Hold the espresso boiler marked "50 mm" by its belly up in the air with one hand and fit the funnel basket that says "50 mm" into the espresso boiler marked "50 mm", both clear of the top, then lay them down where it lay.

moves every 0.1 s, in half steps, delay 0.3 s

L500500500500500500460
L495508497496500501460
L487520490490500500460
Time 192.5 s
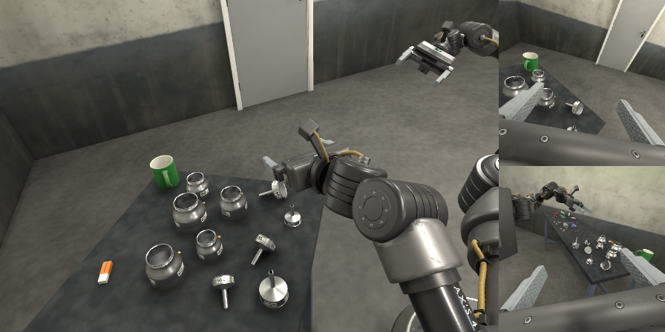C536 R612595470429509430433461563110e720614499 L513592382469529590594496534110e549599265

L473542478478500497471
L456564466465500497500
L444582455455502497500
L439590451452502497500
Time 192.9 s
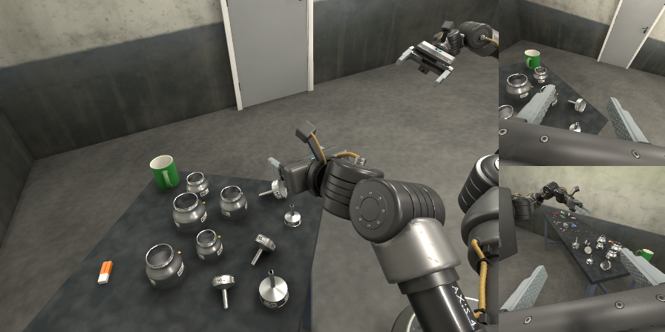C536 R612595470429509430433461563110e720614499 L511596380469536588594499534065e549598265

L436592448449502497500
L434596445448500498500
L431598442445500498500e453456540
L430598440443500499500
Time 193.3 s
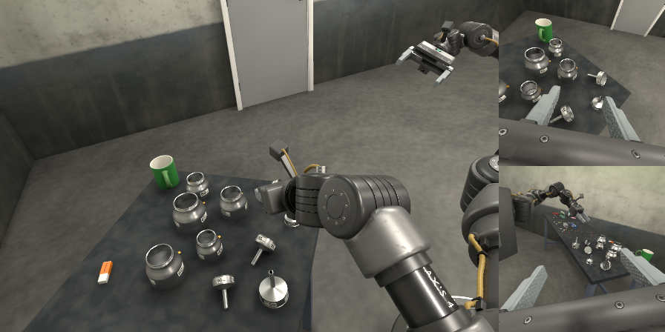C536 R612595470429509430433461563110e720614499 L499613371471562573595507531065e546589267

L430596440445500498500
L433592444446500499500e441462561
L435586444448500498500e444460565
L441580447450500498500e446462568
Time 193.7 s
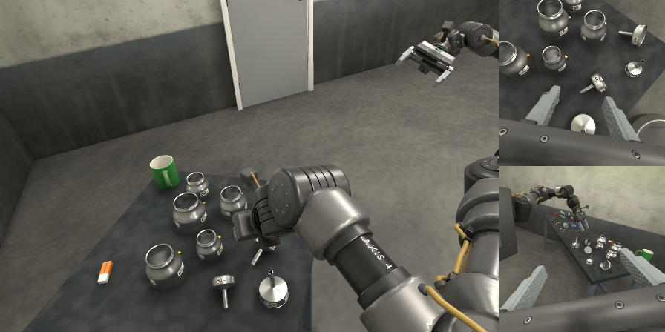C536 R612595470429509430433461563110e720615499 L487630361472582550595516527065e539583273

L450566456459500499500e453474563
L464546470472500499500e467480546
L478526482484500502500e482486529
hold
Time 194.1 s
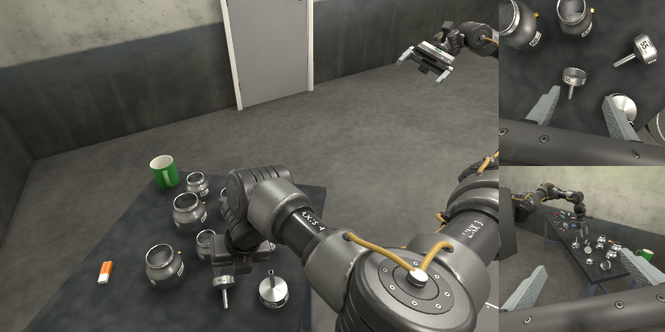C536 R612595471429509430433461563110e720614499 L474648349475595516596522519065e526574289

L500500497498500501500
hold
hold
L498504501500500500460
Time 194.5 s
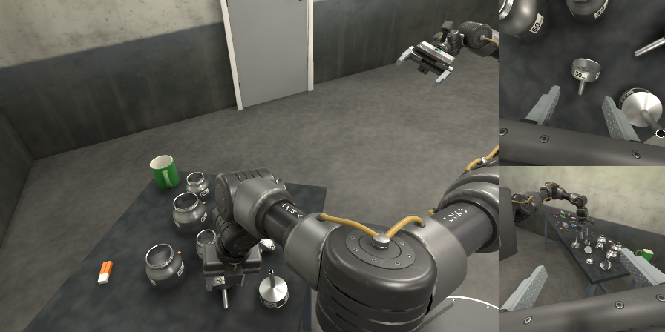C536 R612595471429509430433461563110e720614499 L471652347474596510596524517065e524572292

L498508501500498500460
L498516501500498500460
L496524501500496500463
L496530501500496500500
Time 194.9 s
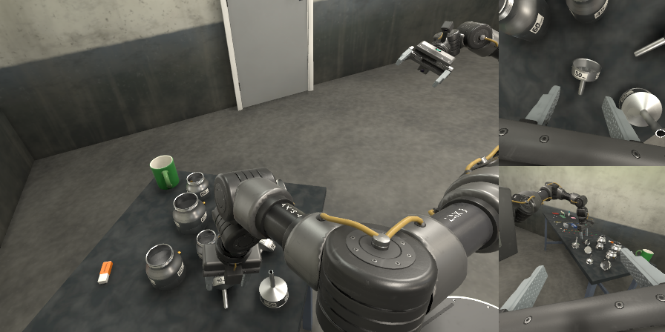C536 R612595470429509430433461563110e720614499 L471652347474596510596524517065e524572292

L493534501500494500500
L493534501
L493534501500496500500
L494534502
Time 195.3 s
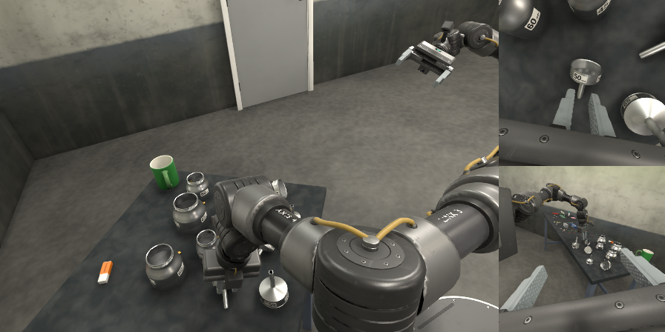C536 R612595471429509430433461563110e720614499 L470657347474596509595524519022e522574293

L492530503
L494522502
L496514501
hold
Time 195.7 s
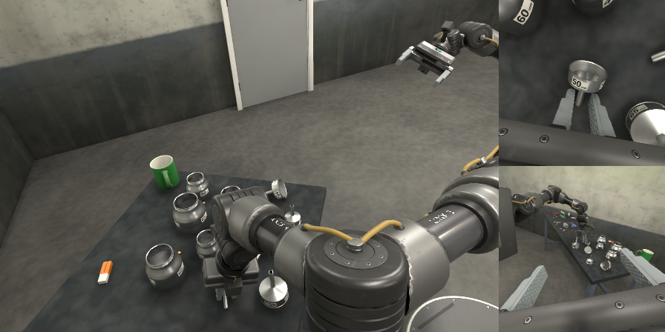C536 R612595471429509430433461563110e720614499 L468665347474596508595524522022e520578295

hold
hold
L501498502498500501478
hold
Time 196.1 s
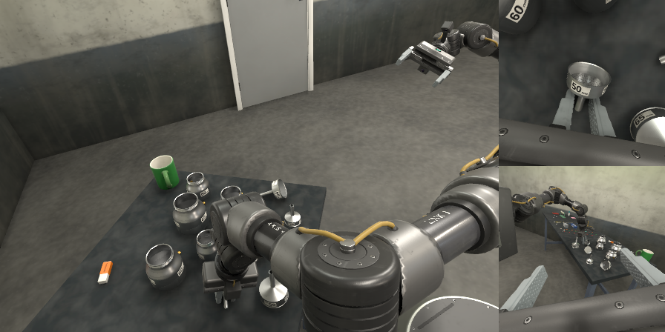C536 R612595470429509430433461563110e720614499 L468666347474596508595524522022e519579295

L500500500500500500500
hold
hold
hold
hold
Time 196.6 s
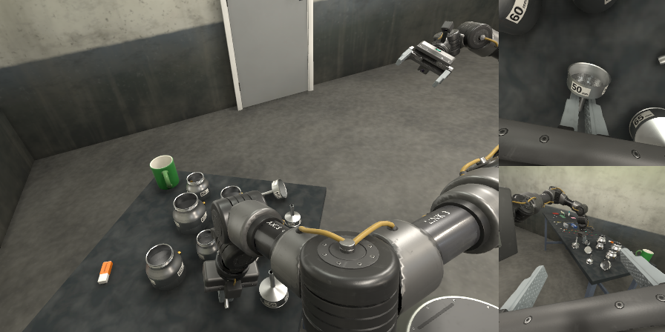C536 R612595471429509430433461563110e720614499 L468666348474596508595524522010e519579296

hold
R491500495499502498460 L501486502
R479502489498504497500 L502470503
R463506478495506494500 L510450513504504499500
R449508471494508492500 L521440527509510498500
R434510465494510489500 L538440552515516496500
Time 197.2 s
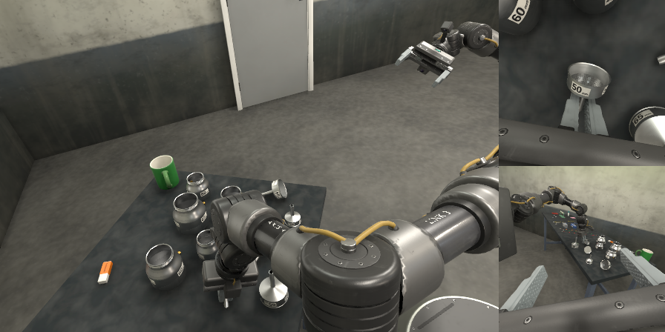C536 R610595470429509430433462564103e719615499 L468664348474596508595524522010e520578295

R425510460493512488500 L554448575521524494500
R421510458493512488500 L565458592527528492500e507506487
R423510461491512489500 L568462596529530492500e504516486
R423510461491512489500 L574464600531532491500
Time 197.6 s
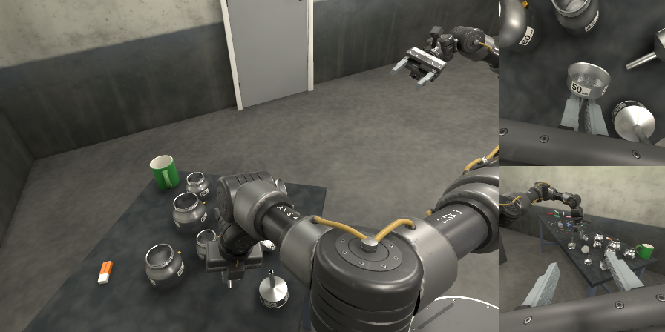C536 R598597463425511434435470569070e709616499 L475653357477595519597521514010e522575293

R422512459492514486500 L578464602533532490500
R425512460493512488500 L576464600531532491500
R426512461493512488500 L574464597531532491500
R423512461491512489500 L576464600531532491500
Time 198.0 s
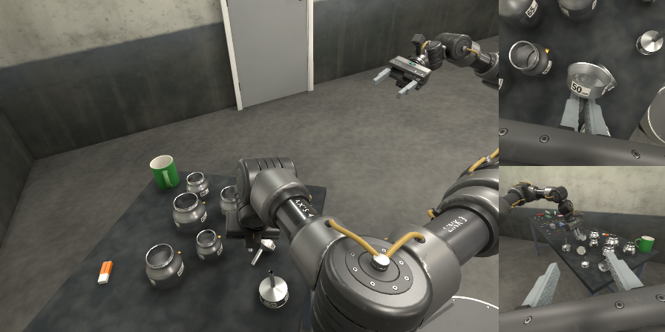C536 R583599455421514440438479576070e695617497 L489645376489590541599514497010e522578292

R422510459490514487500 L579462603531532491500
R422512459493514488500 L578462602531532491500
R425512460493514488500 L574462597531532491500
R425512460493512488500 L577460597531532491500
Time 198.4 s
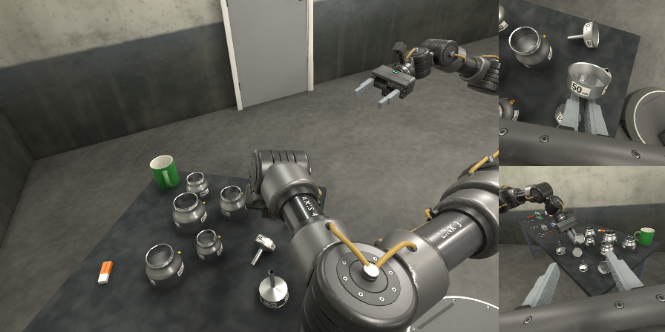C536 R568602447418517445443489581070e681616493 L504638395504580559597511478010e519583294

R425512460491512489500 L579460598531532491500
R428510463491512489500 L575462591529530492500
R437508468494510489500 L562468579528526493500
R455506475497508492500 L547474557521518494500
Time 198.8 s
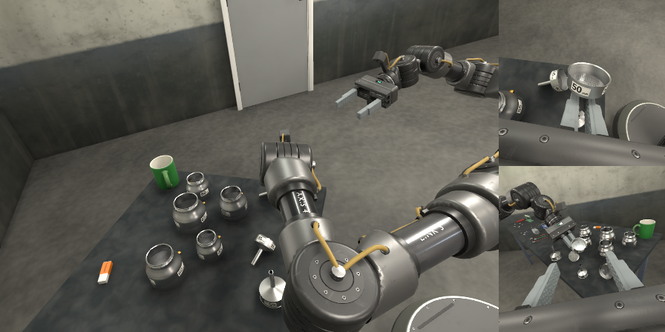C536 R554604440416521450449497586070e670615489 L517631412521568570592511462010e515588300

R472504484496506495500 L532482538512512496500
R487502493 L518490519506506498500
hold
hold
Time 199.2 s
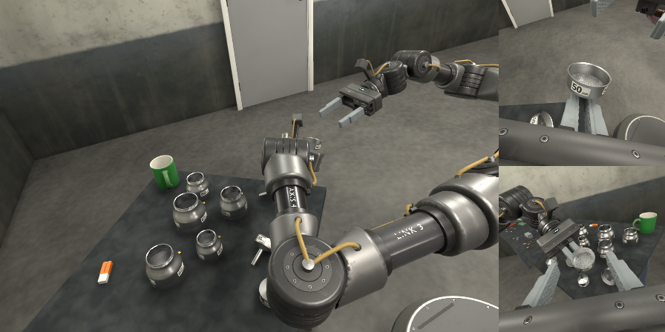C536 R543606434414524455454503589070e658612482 L528626426535555576585514450010e509596310

hold
hold
hold
R496504498
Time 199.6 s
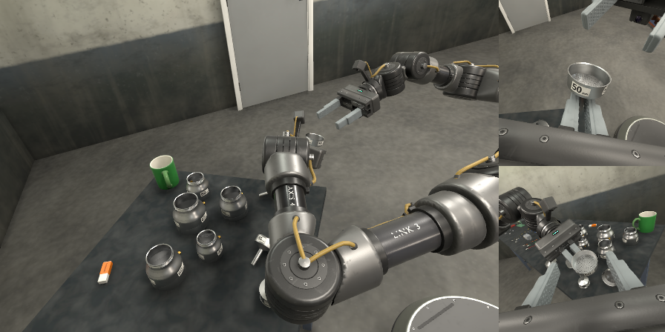C536 R541606434414525455455504589070e657612481 L530625428537553576584515449010e508598312

R489506493
R482512486
R475518484
R469522484
R468522482
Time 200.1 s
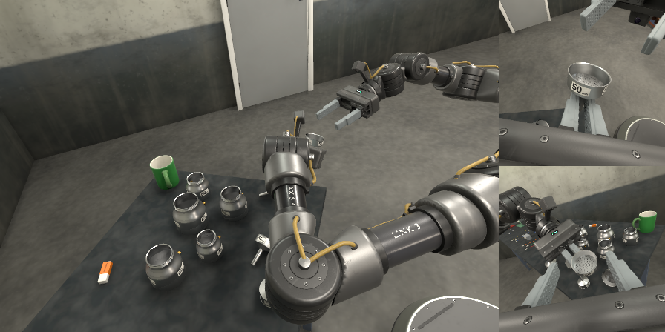C536 R540606433414524455455504589070e655612480 L530625428537554576584515449010e508598312

R473518485
R480516488
R487508493500502500500
R493506495
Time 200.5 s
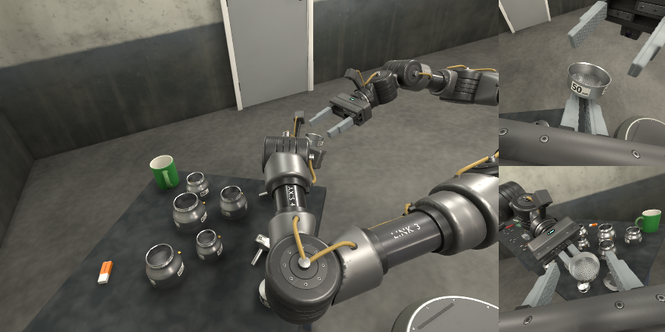C536 R535610430414524455455505589070e651614477 L530625428537554576584515449010e508598312

R498502497
hold
hold
R501500502500500500460
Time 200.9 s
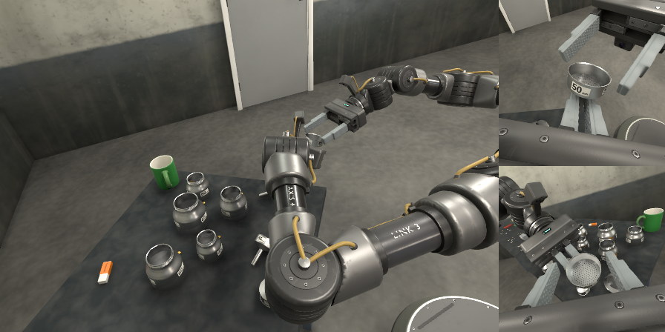C536 R531613428414525456455505589070e649614474 L530625428537554576584515449010e508598312

R500500500500500500460
R500500500500500500460
hold
R501498502500500500460
R503498500500500500490
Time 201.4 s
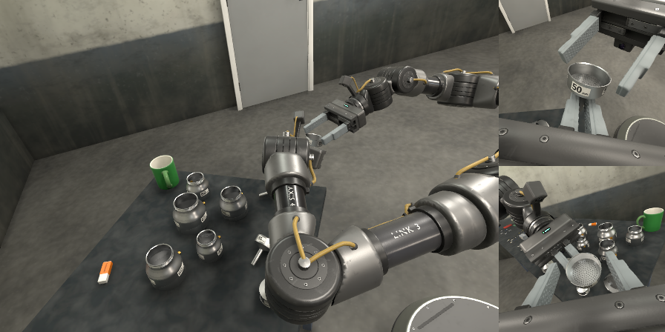C536 R531613428414525456455505589069e649614474 L530625428537554576584515449010e508598312

R502498499500500500490
R502500499500500500490
hold
hold
hold
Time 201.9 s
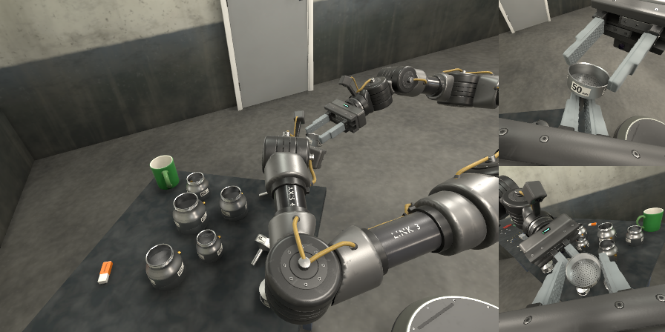C536 R531613428414525456456504590051e649614474 L530625428537553576584515448010e508598312

hold
L500498500500500500530
hold
hold
R501498502
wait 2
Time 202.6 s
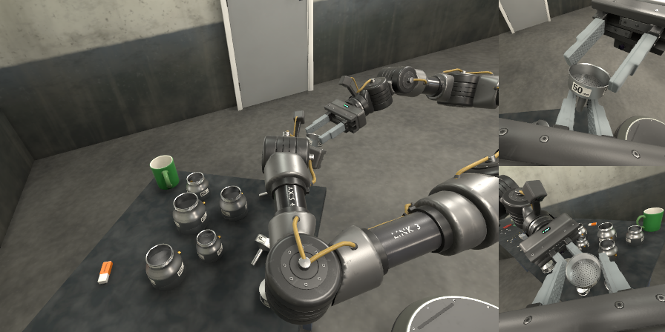C536 R531613428414525456455505589051e649614474 L530625428537553576584515448032e508598312

L498500494
L491498482
L477496467500498500540
L461496454503492500540
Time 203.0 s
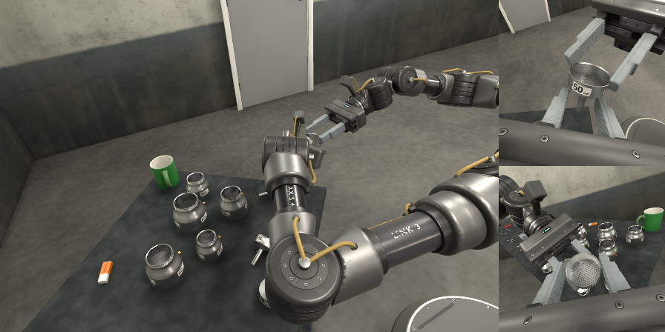C536 R531613428414525456455505589051e649614474 L530625427537553576584515448040e508598312

L449500461503480500540
R500496500 L441506483504466499540
R502490503502498499500 L436514509506454501540
R503480508503496495500 L431520526507444499529
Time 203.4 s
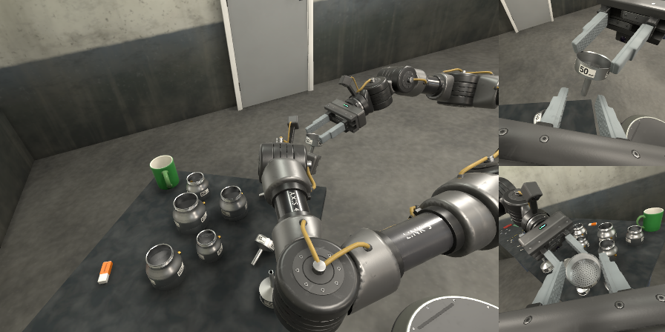C536 R531613428414525456455505589051e649614474 L524624421534553578586515452049e511593305

R507466512508496491500 L432522533507440499500
R510452513513494490500 L432522533507438499500
R511444514514494489500 L432522533507438499500
R511444517514494489500 L432522533507438499500
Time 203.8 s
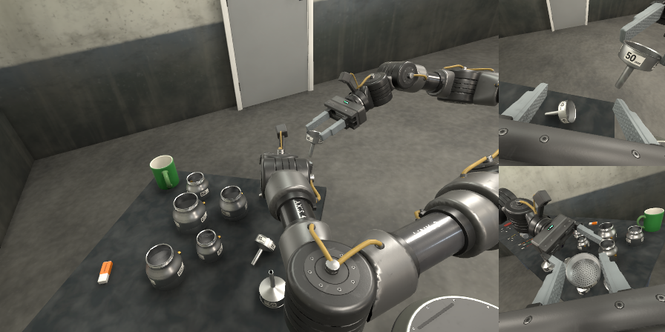C536 R532610429415527455454504589051e649612475 L511627423508550586597516482100e515588300

R511444517514494489500 L432524533508438501500
R511446517514492489500 L431524532508438501500
R512448516511492489500 L434524529507440499500
R510454513510494490500 L437520527507442499500e473562595
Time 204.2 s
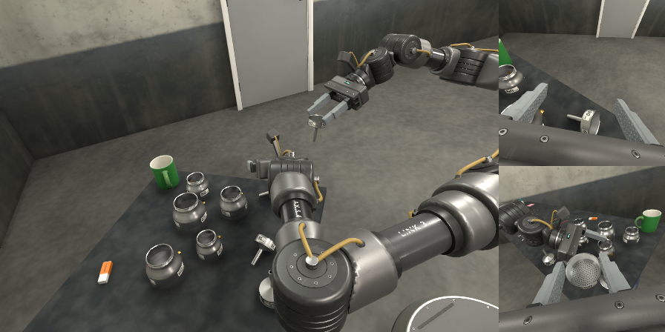C536 R534598432420539455450499587051e648592474 L496632430468545583595515528100e509597309

R507466509509496493500 L439520525507442499500e479556609
R505478506506498495500 L439520525506440501500
R502488506 L449518522506448501500
R501496504 L468510518504466502500
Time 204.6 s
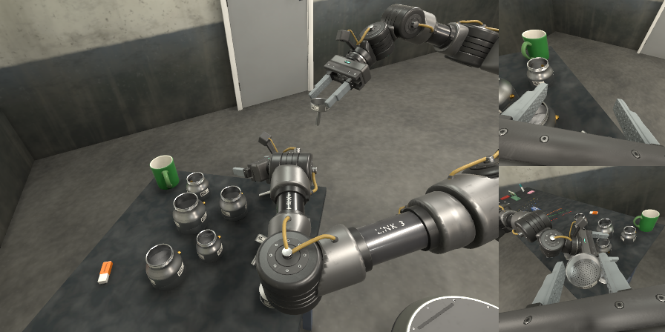C536 R536590435425548454446496584051e647578471 L483637435438542567576512563100e505609326

L480506510501478502500
L485502504501484502500
L488502504501486502500
L487504506502486499500
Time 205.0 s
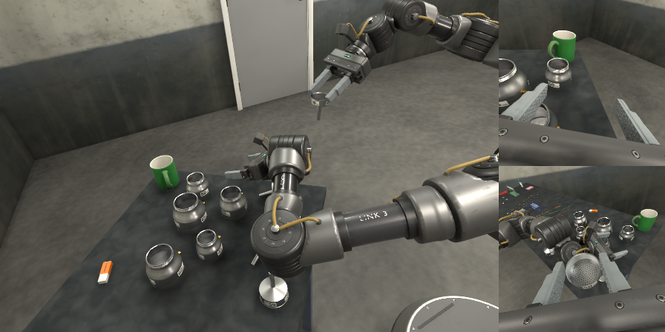C536 R536588436426549455446496584051e647576470 L476640439423540550557510581100e503616345

L491508512502488499500e500496546
L499510521502490499500e494458551
L497508515502490499500e494422548
L486504501500486500500e494398548
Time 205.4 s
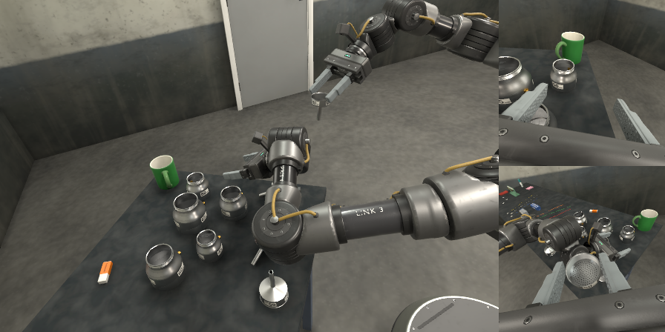C536 R536588435425549455446496584051e647576470 L473641440419540543550508586100e504617353

L482508499502484499500e502390554
L479506499500482500500e512392570
L476506499500480500500e520410574
L476502499500478500500e526426571
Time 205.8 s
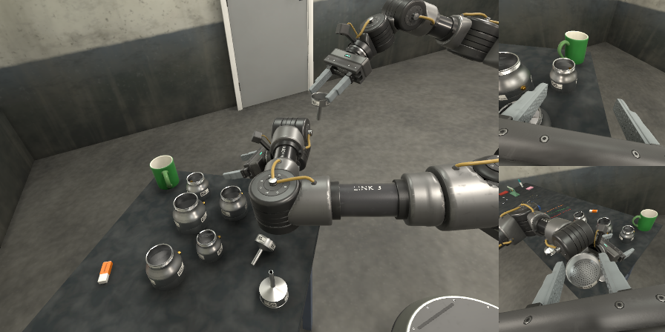C536 R536588435425549455446496584051e647576470 L472642442416539538544508590100e503605360

L480506503502480499500e525452564
L481506505502480499500e525468561
L475514507502472499500e535478580
L460518514503458500500e553488613
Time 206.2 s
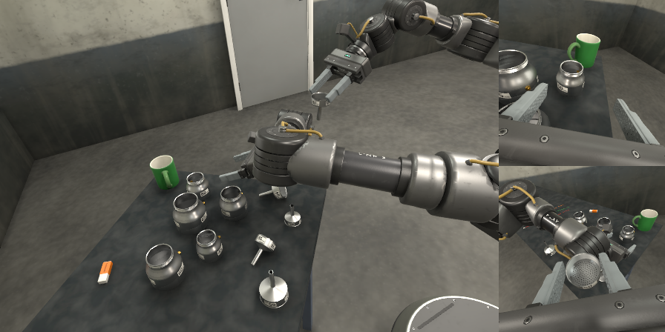C536 R536588435426549455446496584051e647576470 L467643442412539527532506595100e506587373

L452520520506448501500e563512626
L453520521507444499500e566540619
L464518516506454498500
L475516510504468499500
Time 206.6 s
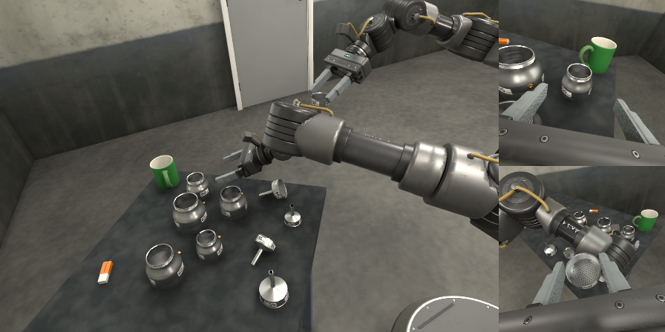C536 R536588435425549455446496584051e647576470 L459646444408538503505503600100e517583395

L488510504502482499500
L497506502500492500500
hold
hold
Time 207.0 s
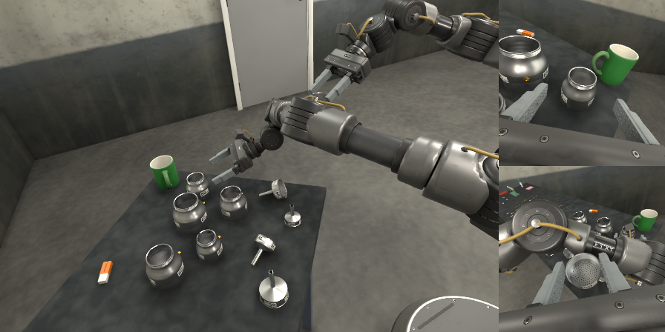C536 R536588435426549455446496584051e647576470 L453649447410539482480500598100e526591409

hold
R505498503 L495504497
R512498509 L489510496
R520498520 L477518493
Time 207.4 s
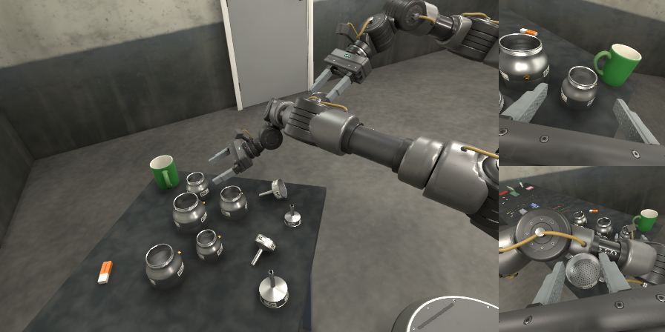C536 R536588435425549455446496584051e647576470 L453649447410539481479500598100e526592410

R528498526 L468526492
R533496530 L460530491
R535494531 L460534491e492536493
R532494528 L458532492e489542489
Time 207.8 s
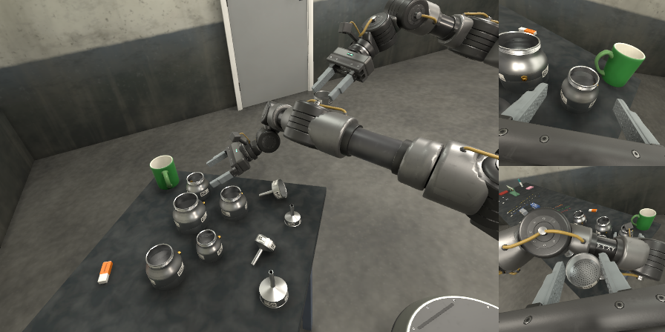C536 R539588438425549455446496584051e648576472 L450652446410539481479500598100e526593410

R526496523 L460534491e490544487
R516498513 L463530491e494536492
R508498507e502504503 L470526491e495530491
L478516495
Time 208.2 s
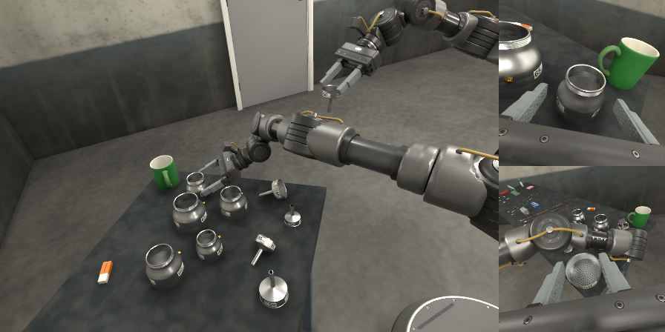C536 R546587444425549455446496584051e655577478 L441659444410539480479500598100e524603408

L486510496
R502500499
hold
L501500502
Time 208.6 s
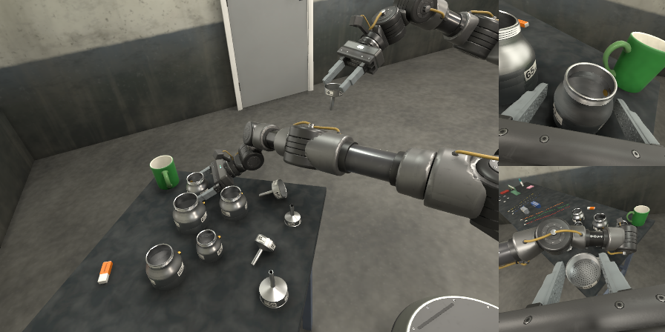C536 R547587445425549455446496584051e656578479 L436663443410539480479500598100e524607407

L500500500500500500460
L500500500500500500460
L500500500500500500460
L500500500500500500460
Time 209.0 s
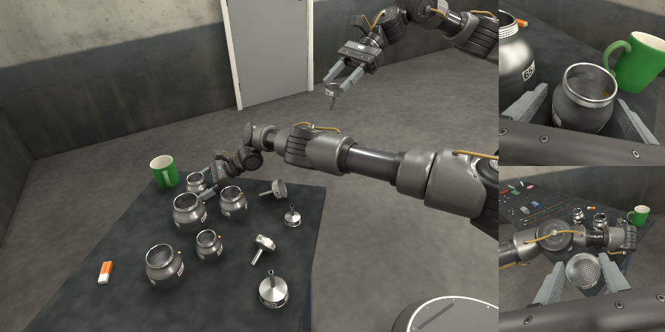C536 R547587445425549455446496584051e656578479 L436663443410539481479500598100e524608407

L502500499500500500460
L502500499500500500490
L500500500500500500490
L500500500500500500490
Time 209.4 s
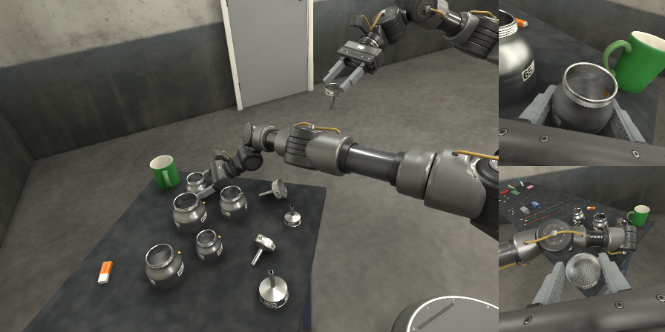C536 R547587445425549455446496584051e656578479 L436663443410539481479500598074e524608408

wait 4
L500484500
L501466502
L503436500500502500500
L510414500500506500500
L524414499500516500500
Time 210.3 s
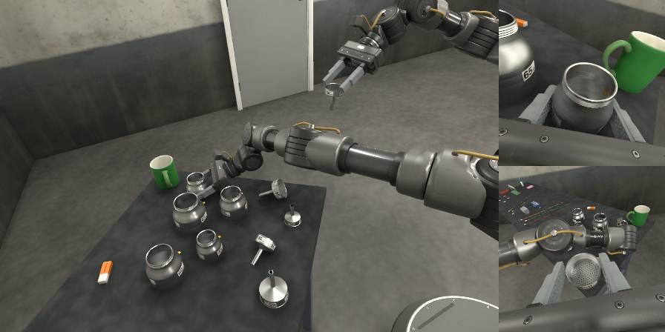C536 R547587445425549455446496584051e656578479 L436663443410539481479500598074e524607407

L541428501498528501500
L560454499498540501500e444442394
L574472500498550501500e446458380
L584480500498558501500
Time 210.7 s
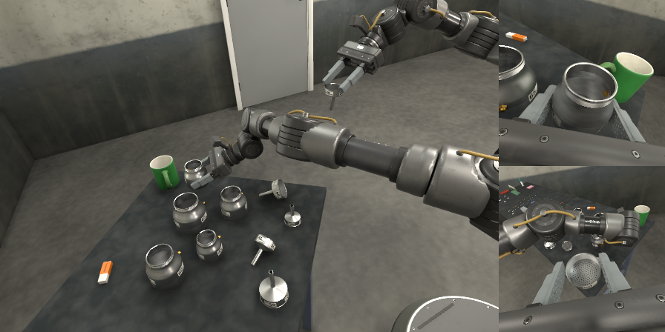C536 R547587445426549455446496584051e656578479 L439647443409539488487500599074e516591397

L590484501497560500500
L594486500497562500500
L595486501497562500500e471506357
L597486500498562501500e478530346
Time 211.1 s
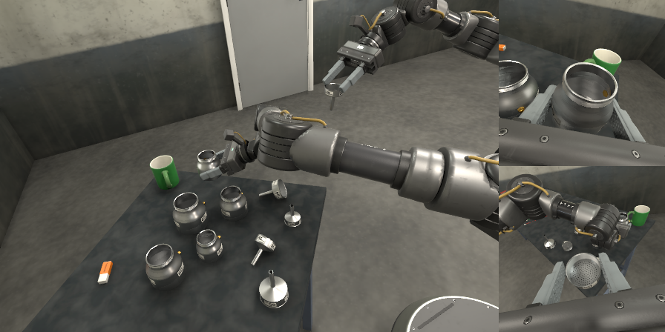C536 R547587445426549455446496584051e656578479 L451642443409538514516502599074e509585379

L598484499498562501500e488548349
L600482498498562501500e499546363
L600480498498562501500e507540383
L601480499500562503500e513534400
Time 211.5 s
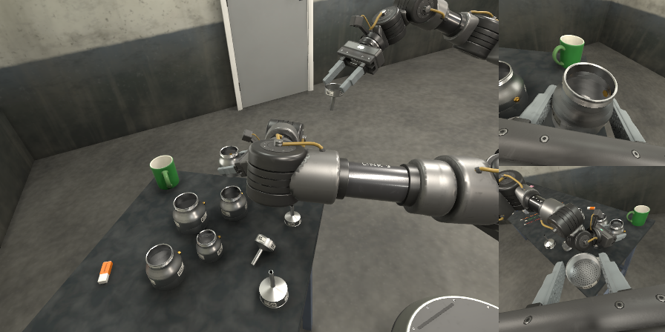C536 R547587445425549455446496584051e656578479 L470639443422539548554504584074e503585353

L603482498500564503500e516528414
R496500495 L603484495498562501500
R489500489 L603482492498562501500
R477504477502500499500 L605482491498562501500
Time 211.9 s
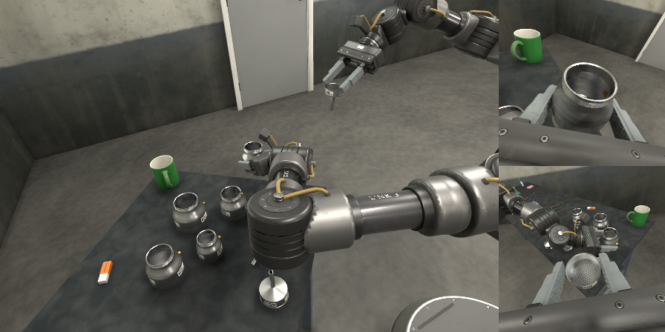C536 R547587445426549455446496584051e656578479 L492636443451540578586506551074e504594326

R464508467 L604484490498562501500
R458514462 L603484488497562500500
R459520464 L599486486497560500500
R472526474 L588486489497554500500
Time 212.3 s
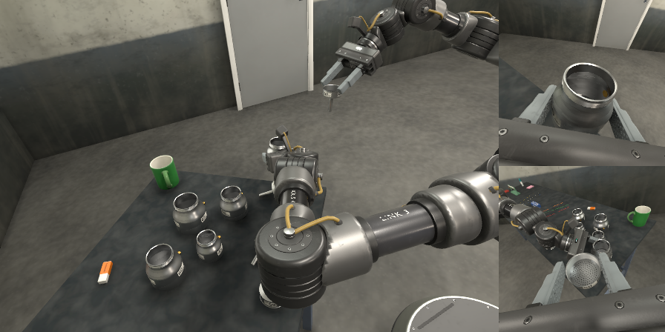C536 R544587442426549455446496584051e652577475 L512633441486541590599508512074e507597316

R483530485500500500500 L572490492498544501500
R493526495 L546492494500528500500
R497520500 L523496497500514500500
L509498498
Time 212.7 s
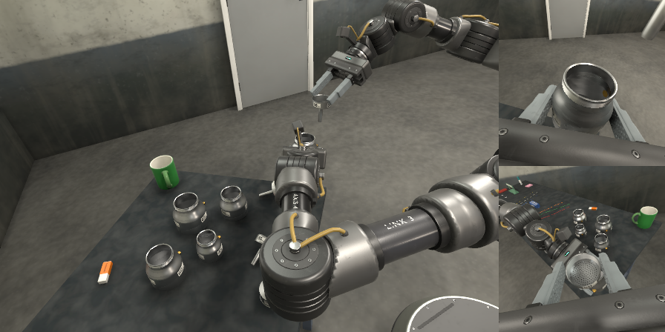C536 R537591436426550455446496584051e647578471 L529631439517542589597508478074e507597315

R502502499 L503498500500502500500
hold
hold
hold
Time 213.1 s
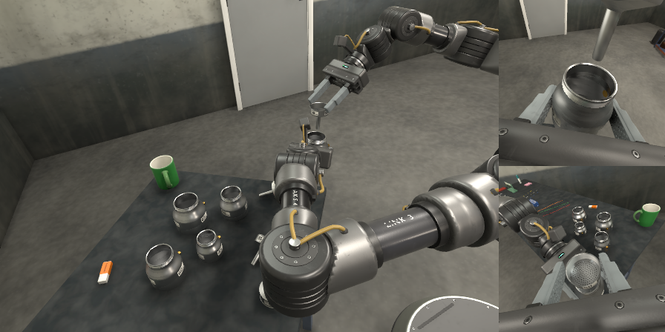C536 R536595436426550455446496584051e646580471 L535630438528543586593508465074e507597315

R499506498
R498512497
R495524494
R494532492
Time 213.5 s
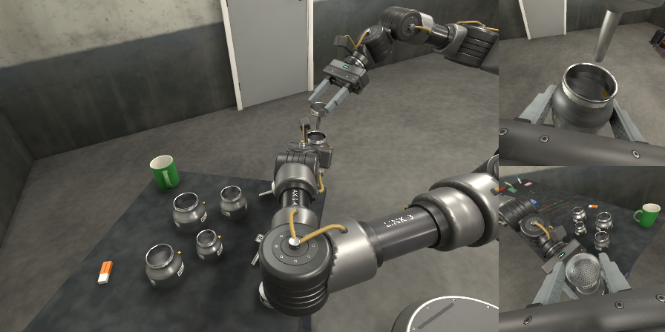C536 R536595435426550455446496584051e646580471 L535630438529543586593508465074e507596316

R494538492499500498500
R495540494
R496538495
R499534498
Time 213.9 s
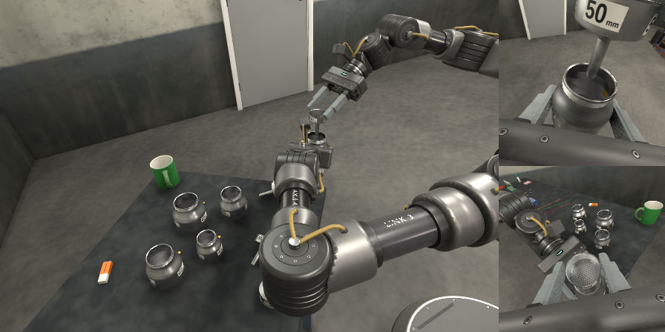C536 R534600434426550455446496584051e645583471 L535630438529543586593508465074e507596316

R500524500
R500516500
hold
hold
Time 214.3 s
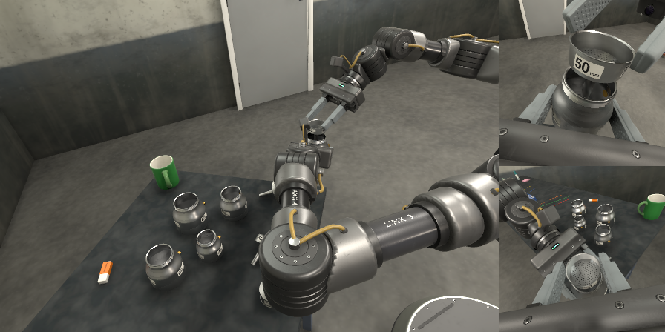C536 R534608434426550455446497584051e645589471 L535630438529543586593508465074e507596316

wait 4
R502500499
R502502499
R502504499
R500506500501500502500
R499508498
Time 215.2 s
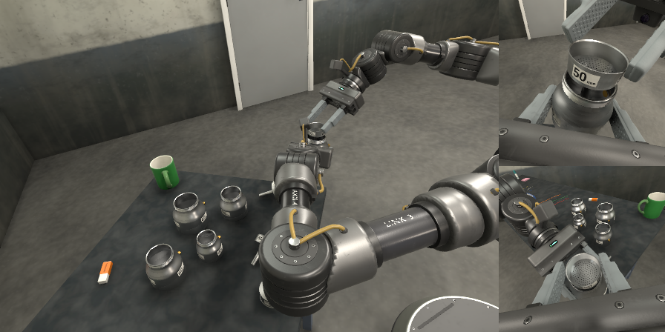C536 R533609433426550454446497584051e645590471 L535630438529543586593508465074e507596316

R500510497
R500512497
R500512500
R500510500
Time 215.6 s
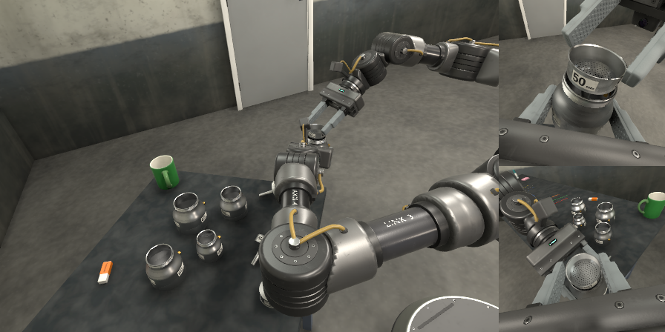C536 R533611433426550455446496584051e645591472 L535630438529543586593508465074e507596316

R500508500
R502508499
hold
hold
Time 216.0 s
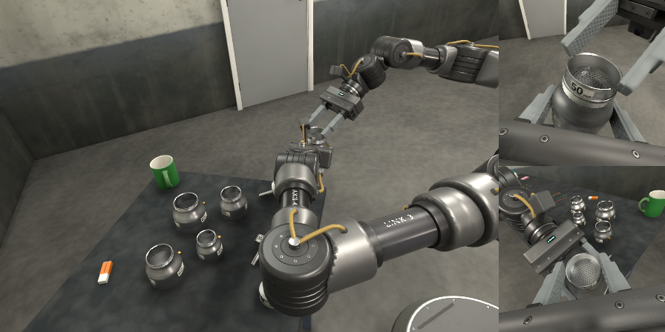C536 R533613433426550455446496584051e645593472 L535630438529543586593508465074e507596316

R500500500
hold
hold
hold
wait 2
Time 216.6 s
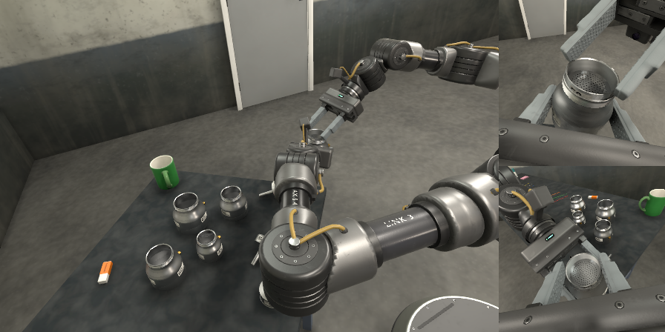C536 R533614433426550455446496584051e645593472 L535630438529543586593508465074e507596316

R503498500
hold
hold
hold
R502500499502500499517
hold
R502498499
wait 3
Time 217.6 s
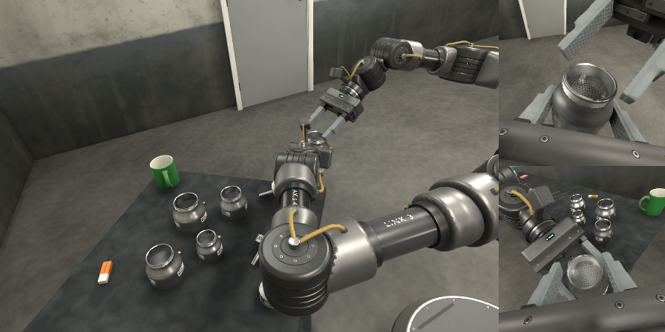C536 R533614433426551455446495584067e645593472 L535630438529543586593508465074e507596316

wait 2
R508492504
R517484509
R536468517 L497498500500498500500
R552458520 L493500501500494500500
R568452515e549494543 L477502503502486499500
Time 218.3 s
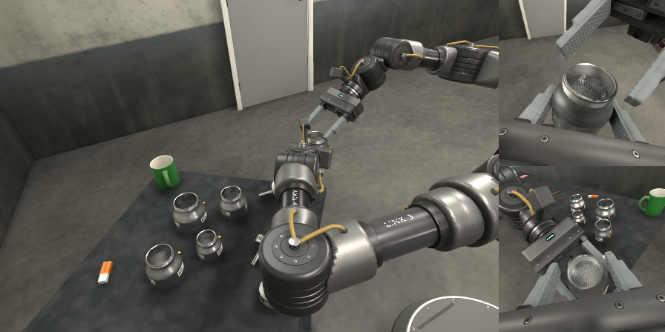C536 R534614433426551455446495584068e645593472 L535630438529543586593508465074e507596316

R578456505 L459506507502476499500
R583464496 L432512510503460500500
R578472489 L415518511503448500500
R557482488 L403518510503442500500
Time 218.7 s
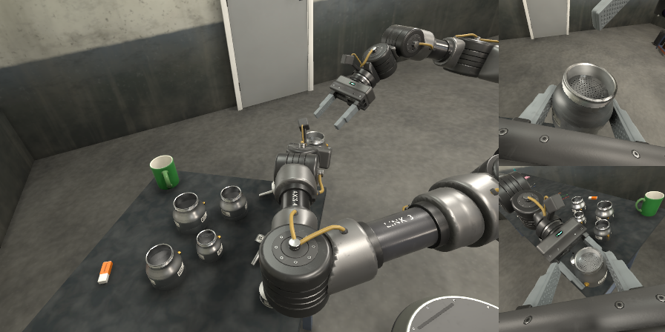C536 R543606436426550455446495584068e652591478 L533630438525542587595507469074e507597315

R534490491 L398518509502440499500
L396518510503438498500
R503500498 L398520509504438499500e486484547
L398520506503438500500e485478558
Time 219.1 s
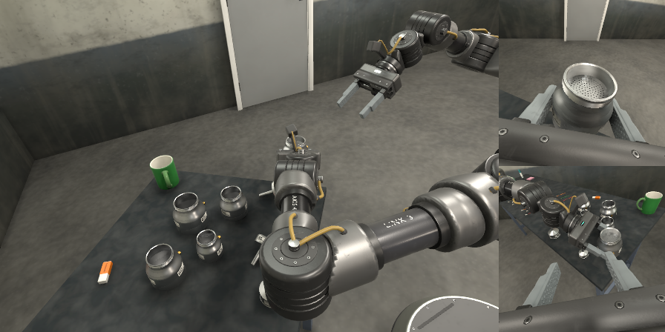C536 R557600435426550456446495584068e661591485 L517633440497541591600507500074e507598315

L400516505503440500500
L404518504502440499500
L408518503502442499500
L408516503503442500500
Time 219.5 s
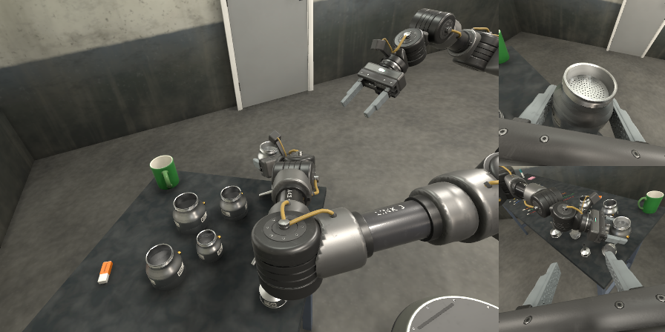C536 R559600434426551455446495584068e662590486 L497638442461539583591506540074e505595323

L404518501503440500500e494472622
L404518501503438500500
L404514501503438500500
L406516500502438499500
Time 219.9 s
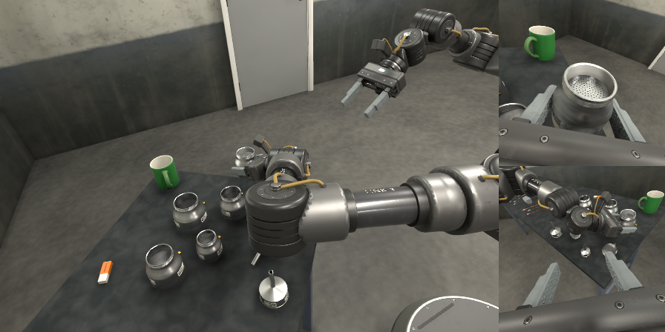C536 R559600434426551455446495584068e662590486 L476642443429539559565504576074e502590345

L408516499502436499500
L412518498502438499500
L419520497503440500500
L428526496503446500500
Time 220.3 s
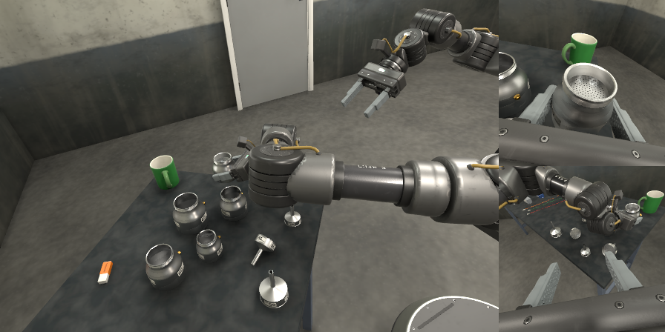C536 R559600434426551455446495584068e662590486 L456646443412539527530502595074e505592371

L441534496500454500500
L458542498500468500500
L477548500501482502500
L492546499501492502500
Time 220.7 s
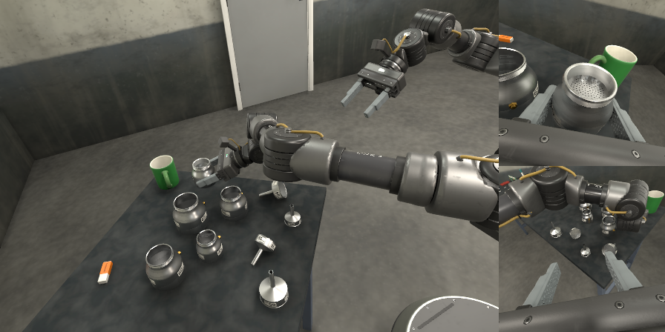C536 R559600434426551455446495584068e662590486 L442650443408539495495500600074e512597389

L499538498
L502526499
L501514502
hold
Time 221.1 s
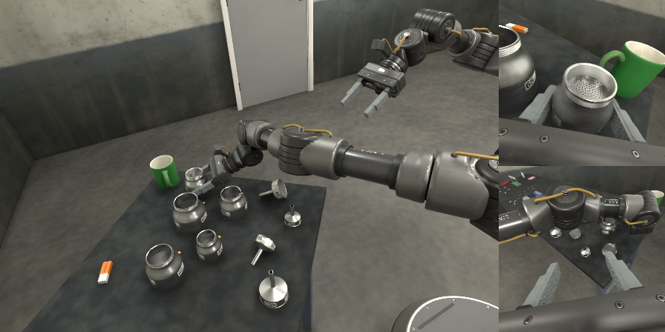C536 R559600434426551455446495584068e662590486 L436660443410539481479500598074e521608403

hold
hold
L502502499500500500526
hold
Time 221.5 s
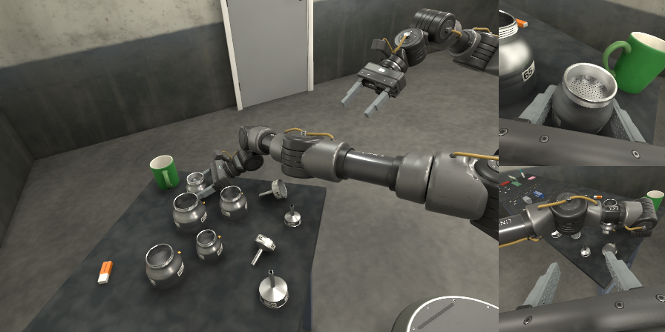C536 R559600434426551455446495584068e662590486 L436663443410539481479500598074e521609403

hold
L500502500
hold
hold
hold
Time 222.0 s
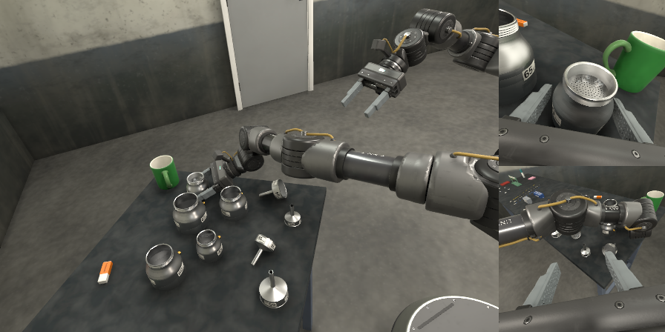C536 R559600434426551455446495584068e662591486 L436663443410539481479500598100e521609403

L506494501
L512490503
L522480505
L533472507
L543460509
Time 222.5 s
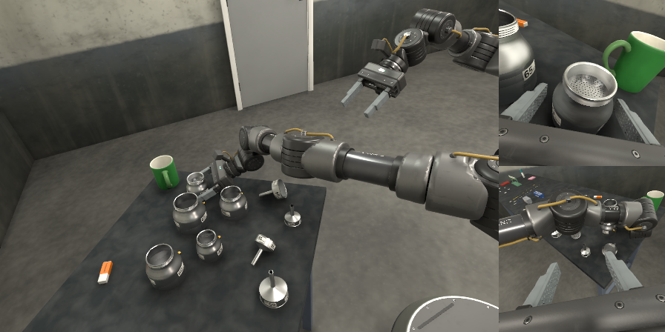C536 R559600434426551455446495584068e662591486 L436663443410539481479500598100e521609403

L551452510e502466509
L543454509
L533462510500500500500
L524472511500500497500e519460521
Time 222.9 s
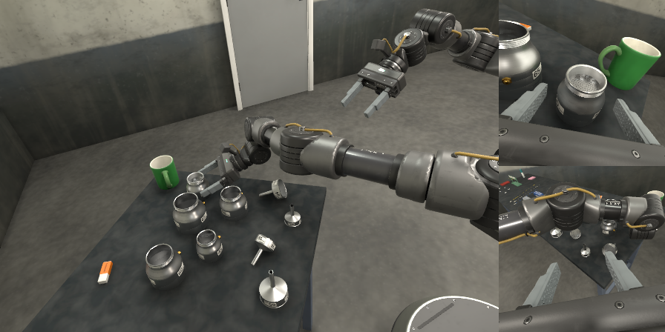C536 R559600434426551455446495584068e662591486 L445656445410539481480500598100e520604403

L519472505e526436536
L518466501500498500500e528436532
L522460498e522446521
L527450505e526438520
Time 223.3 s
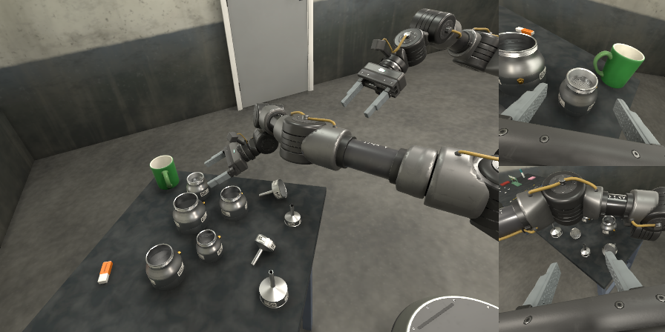C536 R559600434426551455446495584068e662591486 L450650447410540482480500598100e521599404

L524448504e528436519
L520456502e524448514
L513474500
L506490501
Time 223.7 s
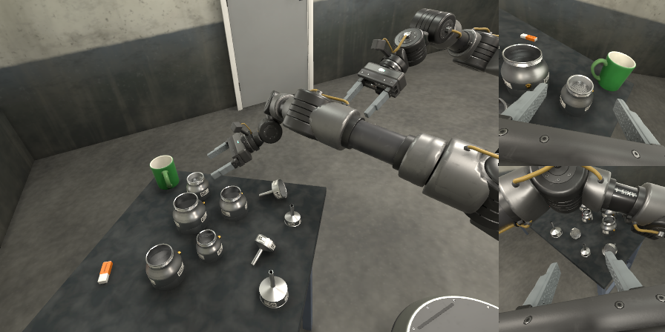C536 R559600434426551455446495584068e662590486 L454640447410539481480499598100e528583410

L500498500
hold
hold
hold
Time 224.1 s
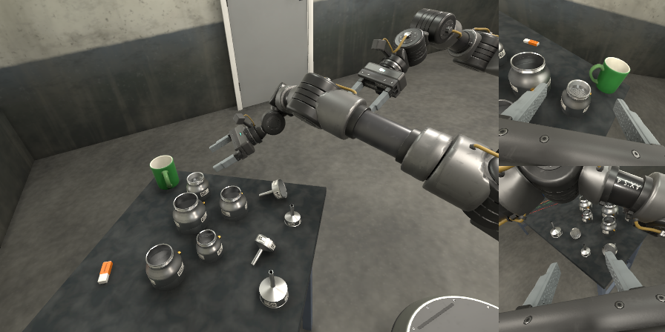C536 R559600434426551455446495584068e662591486 L456637447410539481479499598100e529579411

hold
hold
hold
hold
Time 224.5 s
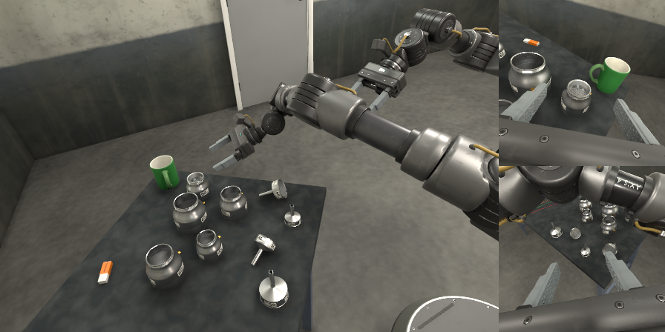C536 R559600434426551455446495584068e662591486 L456637447410539481479500598100e529579411

hold
hold
hold
hold
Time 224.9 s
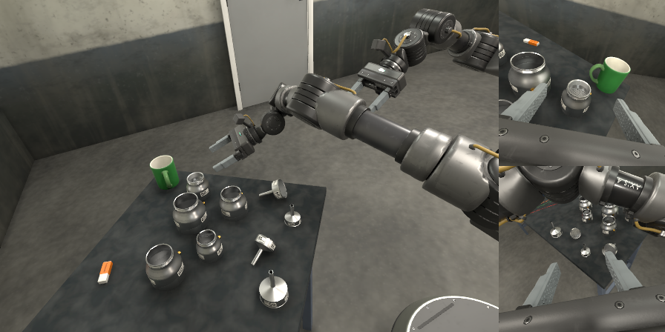C536 R559600434426551455446495584068e662591486 L456637447410539481479500598100e529579411

hold
hold
hold
hold
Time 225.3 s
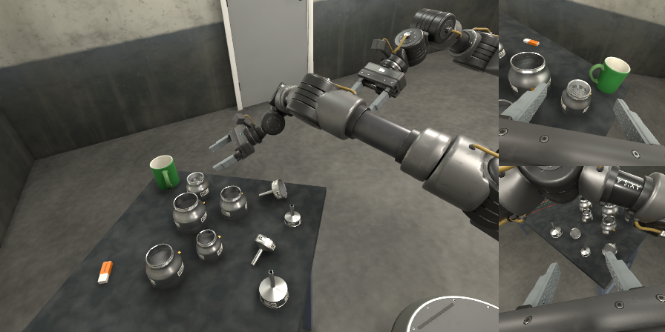C536 R559600434426551455446495584068e662591486 L456637447410539481479500598100e529579411

done
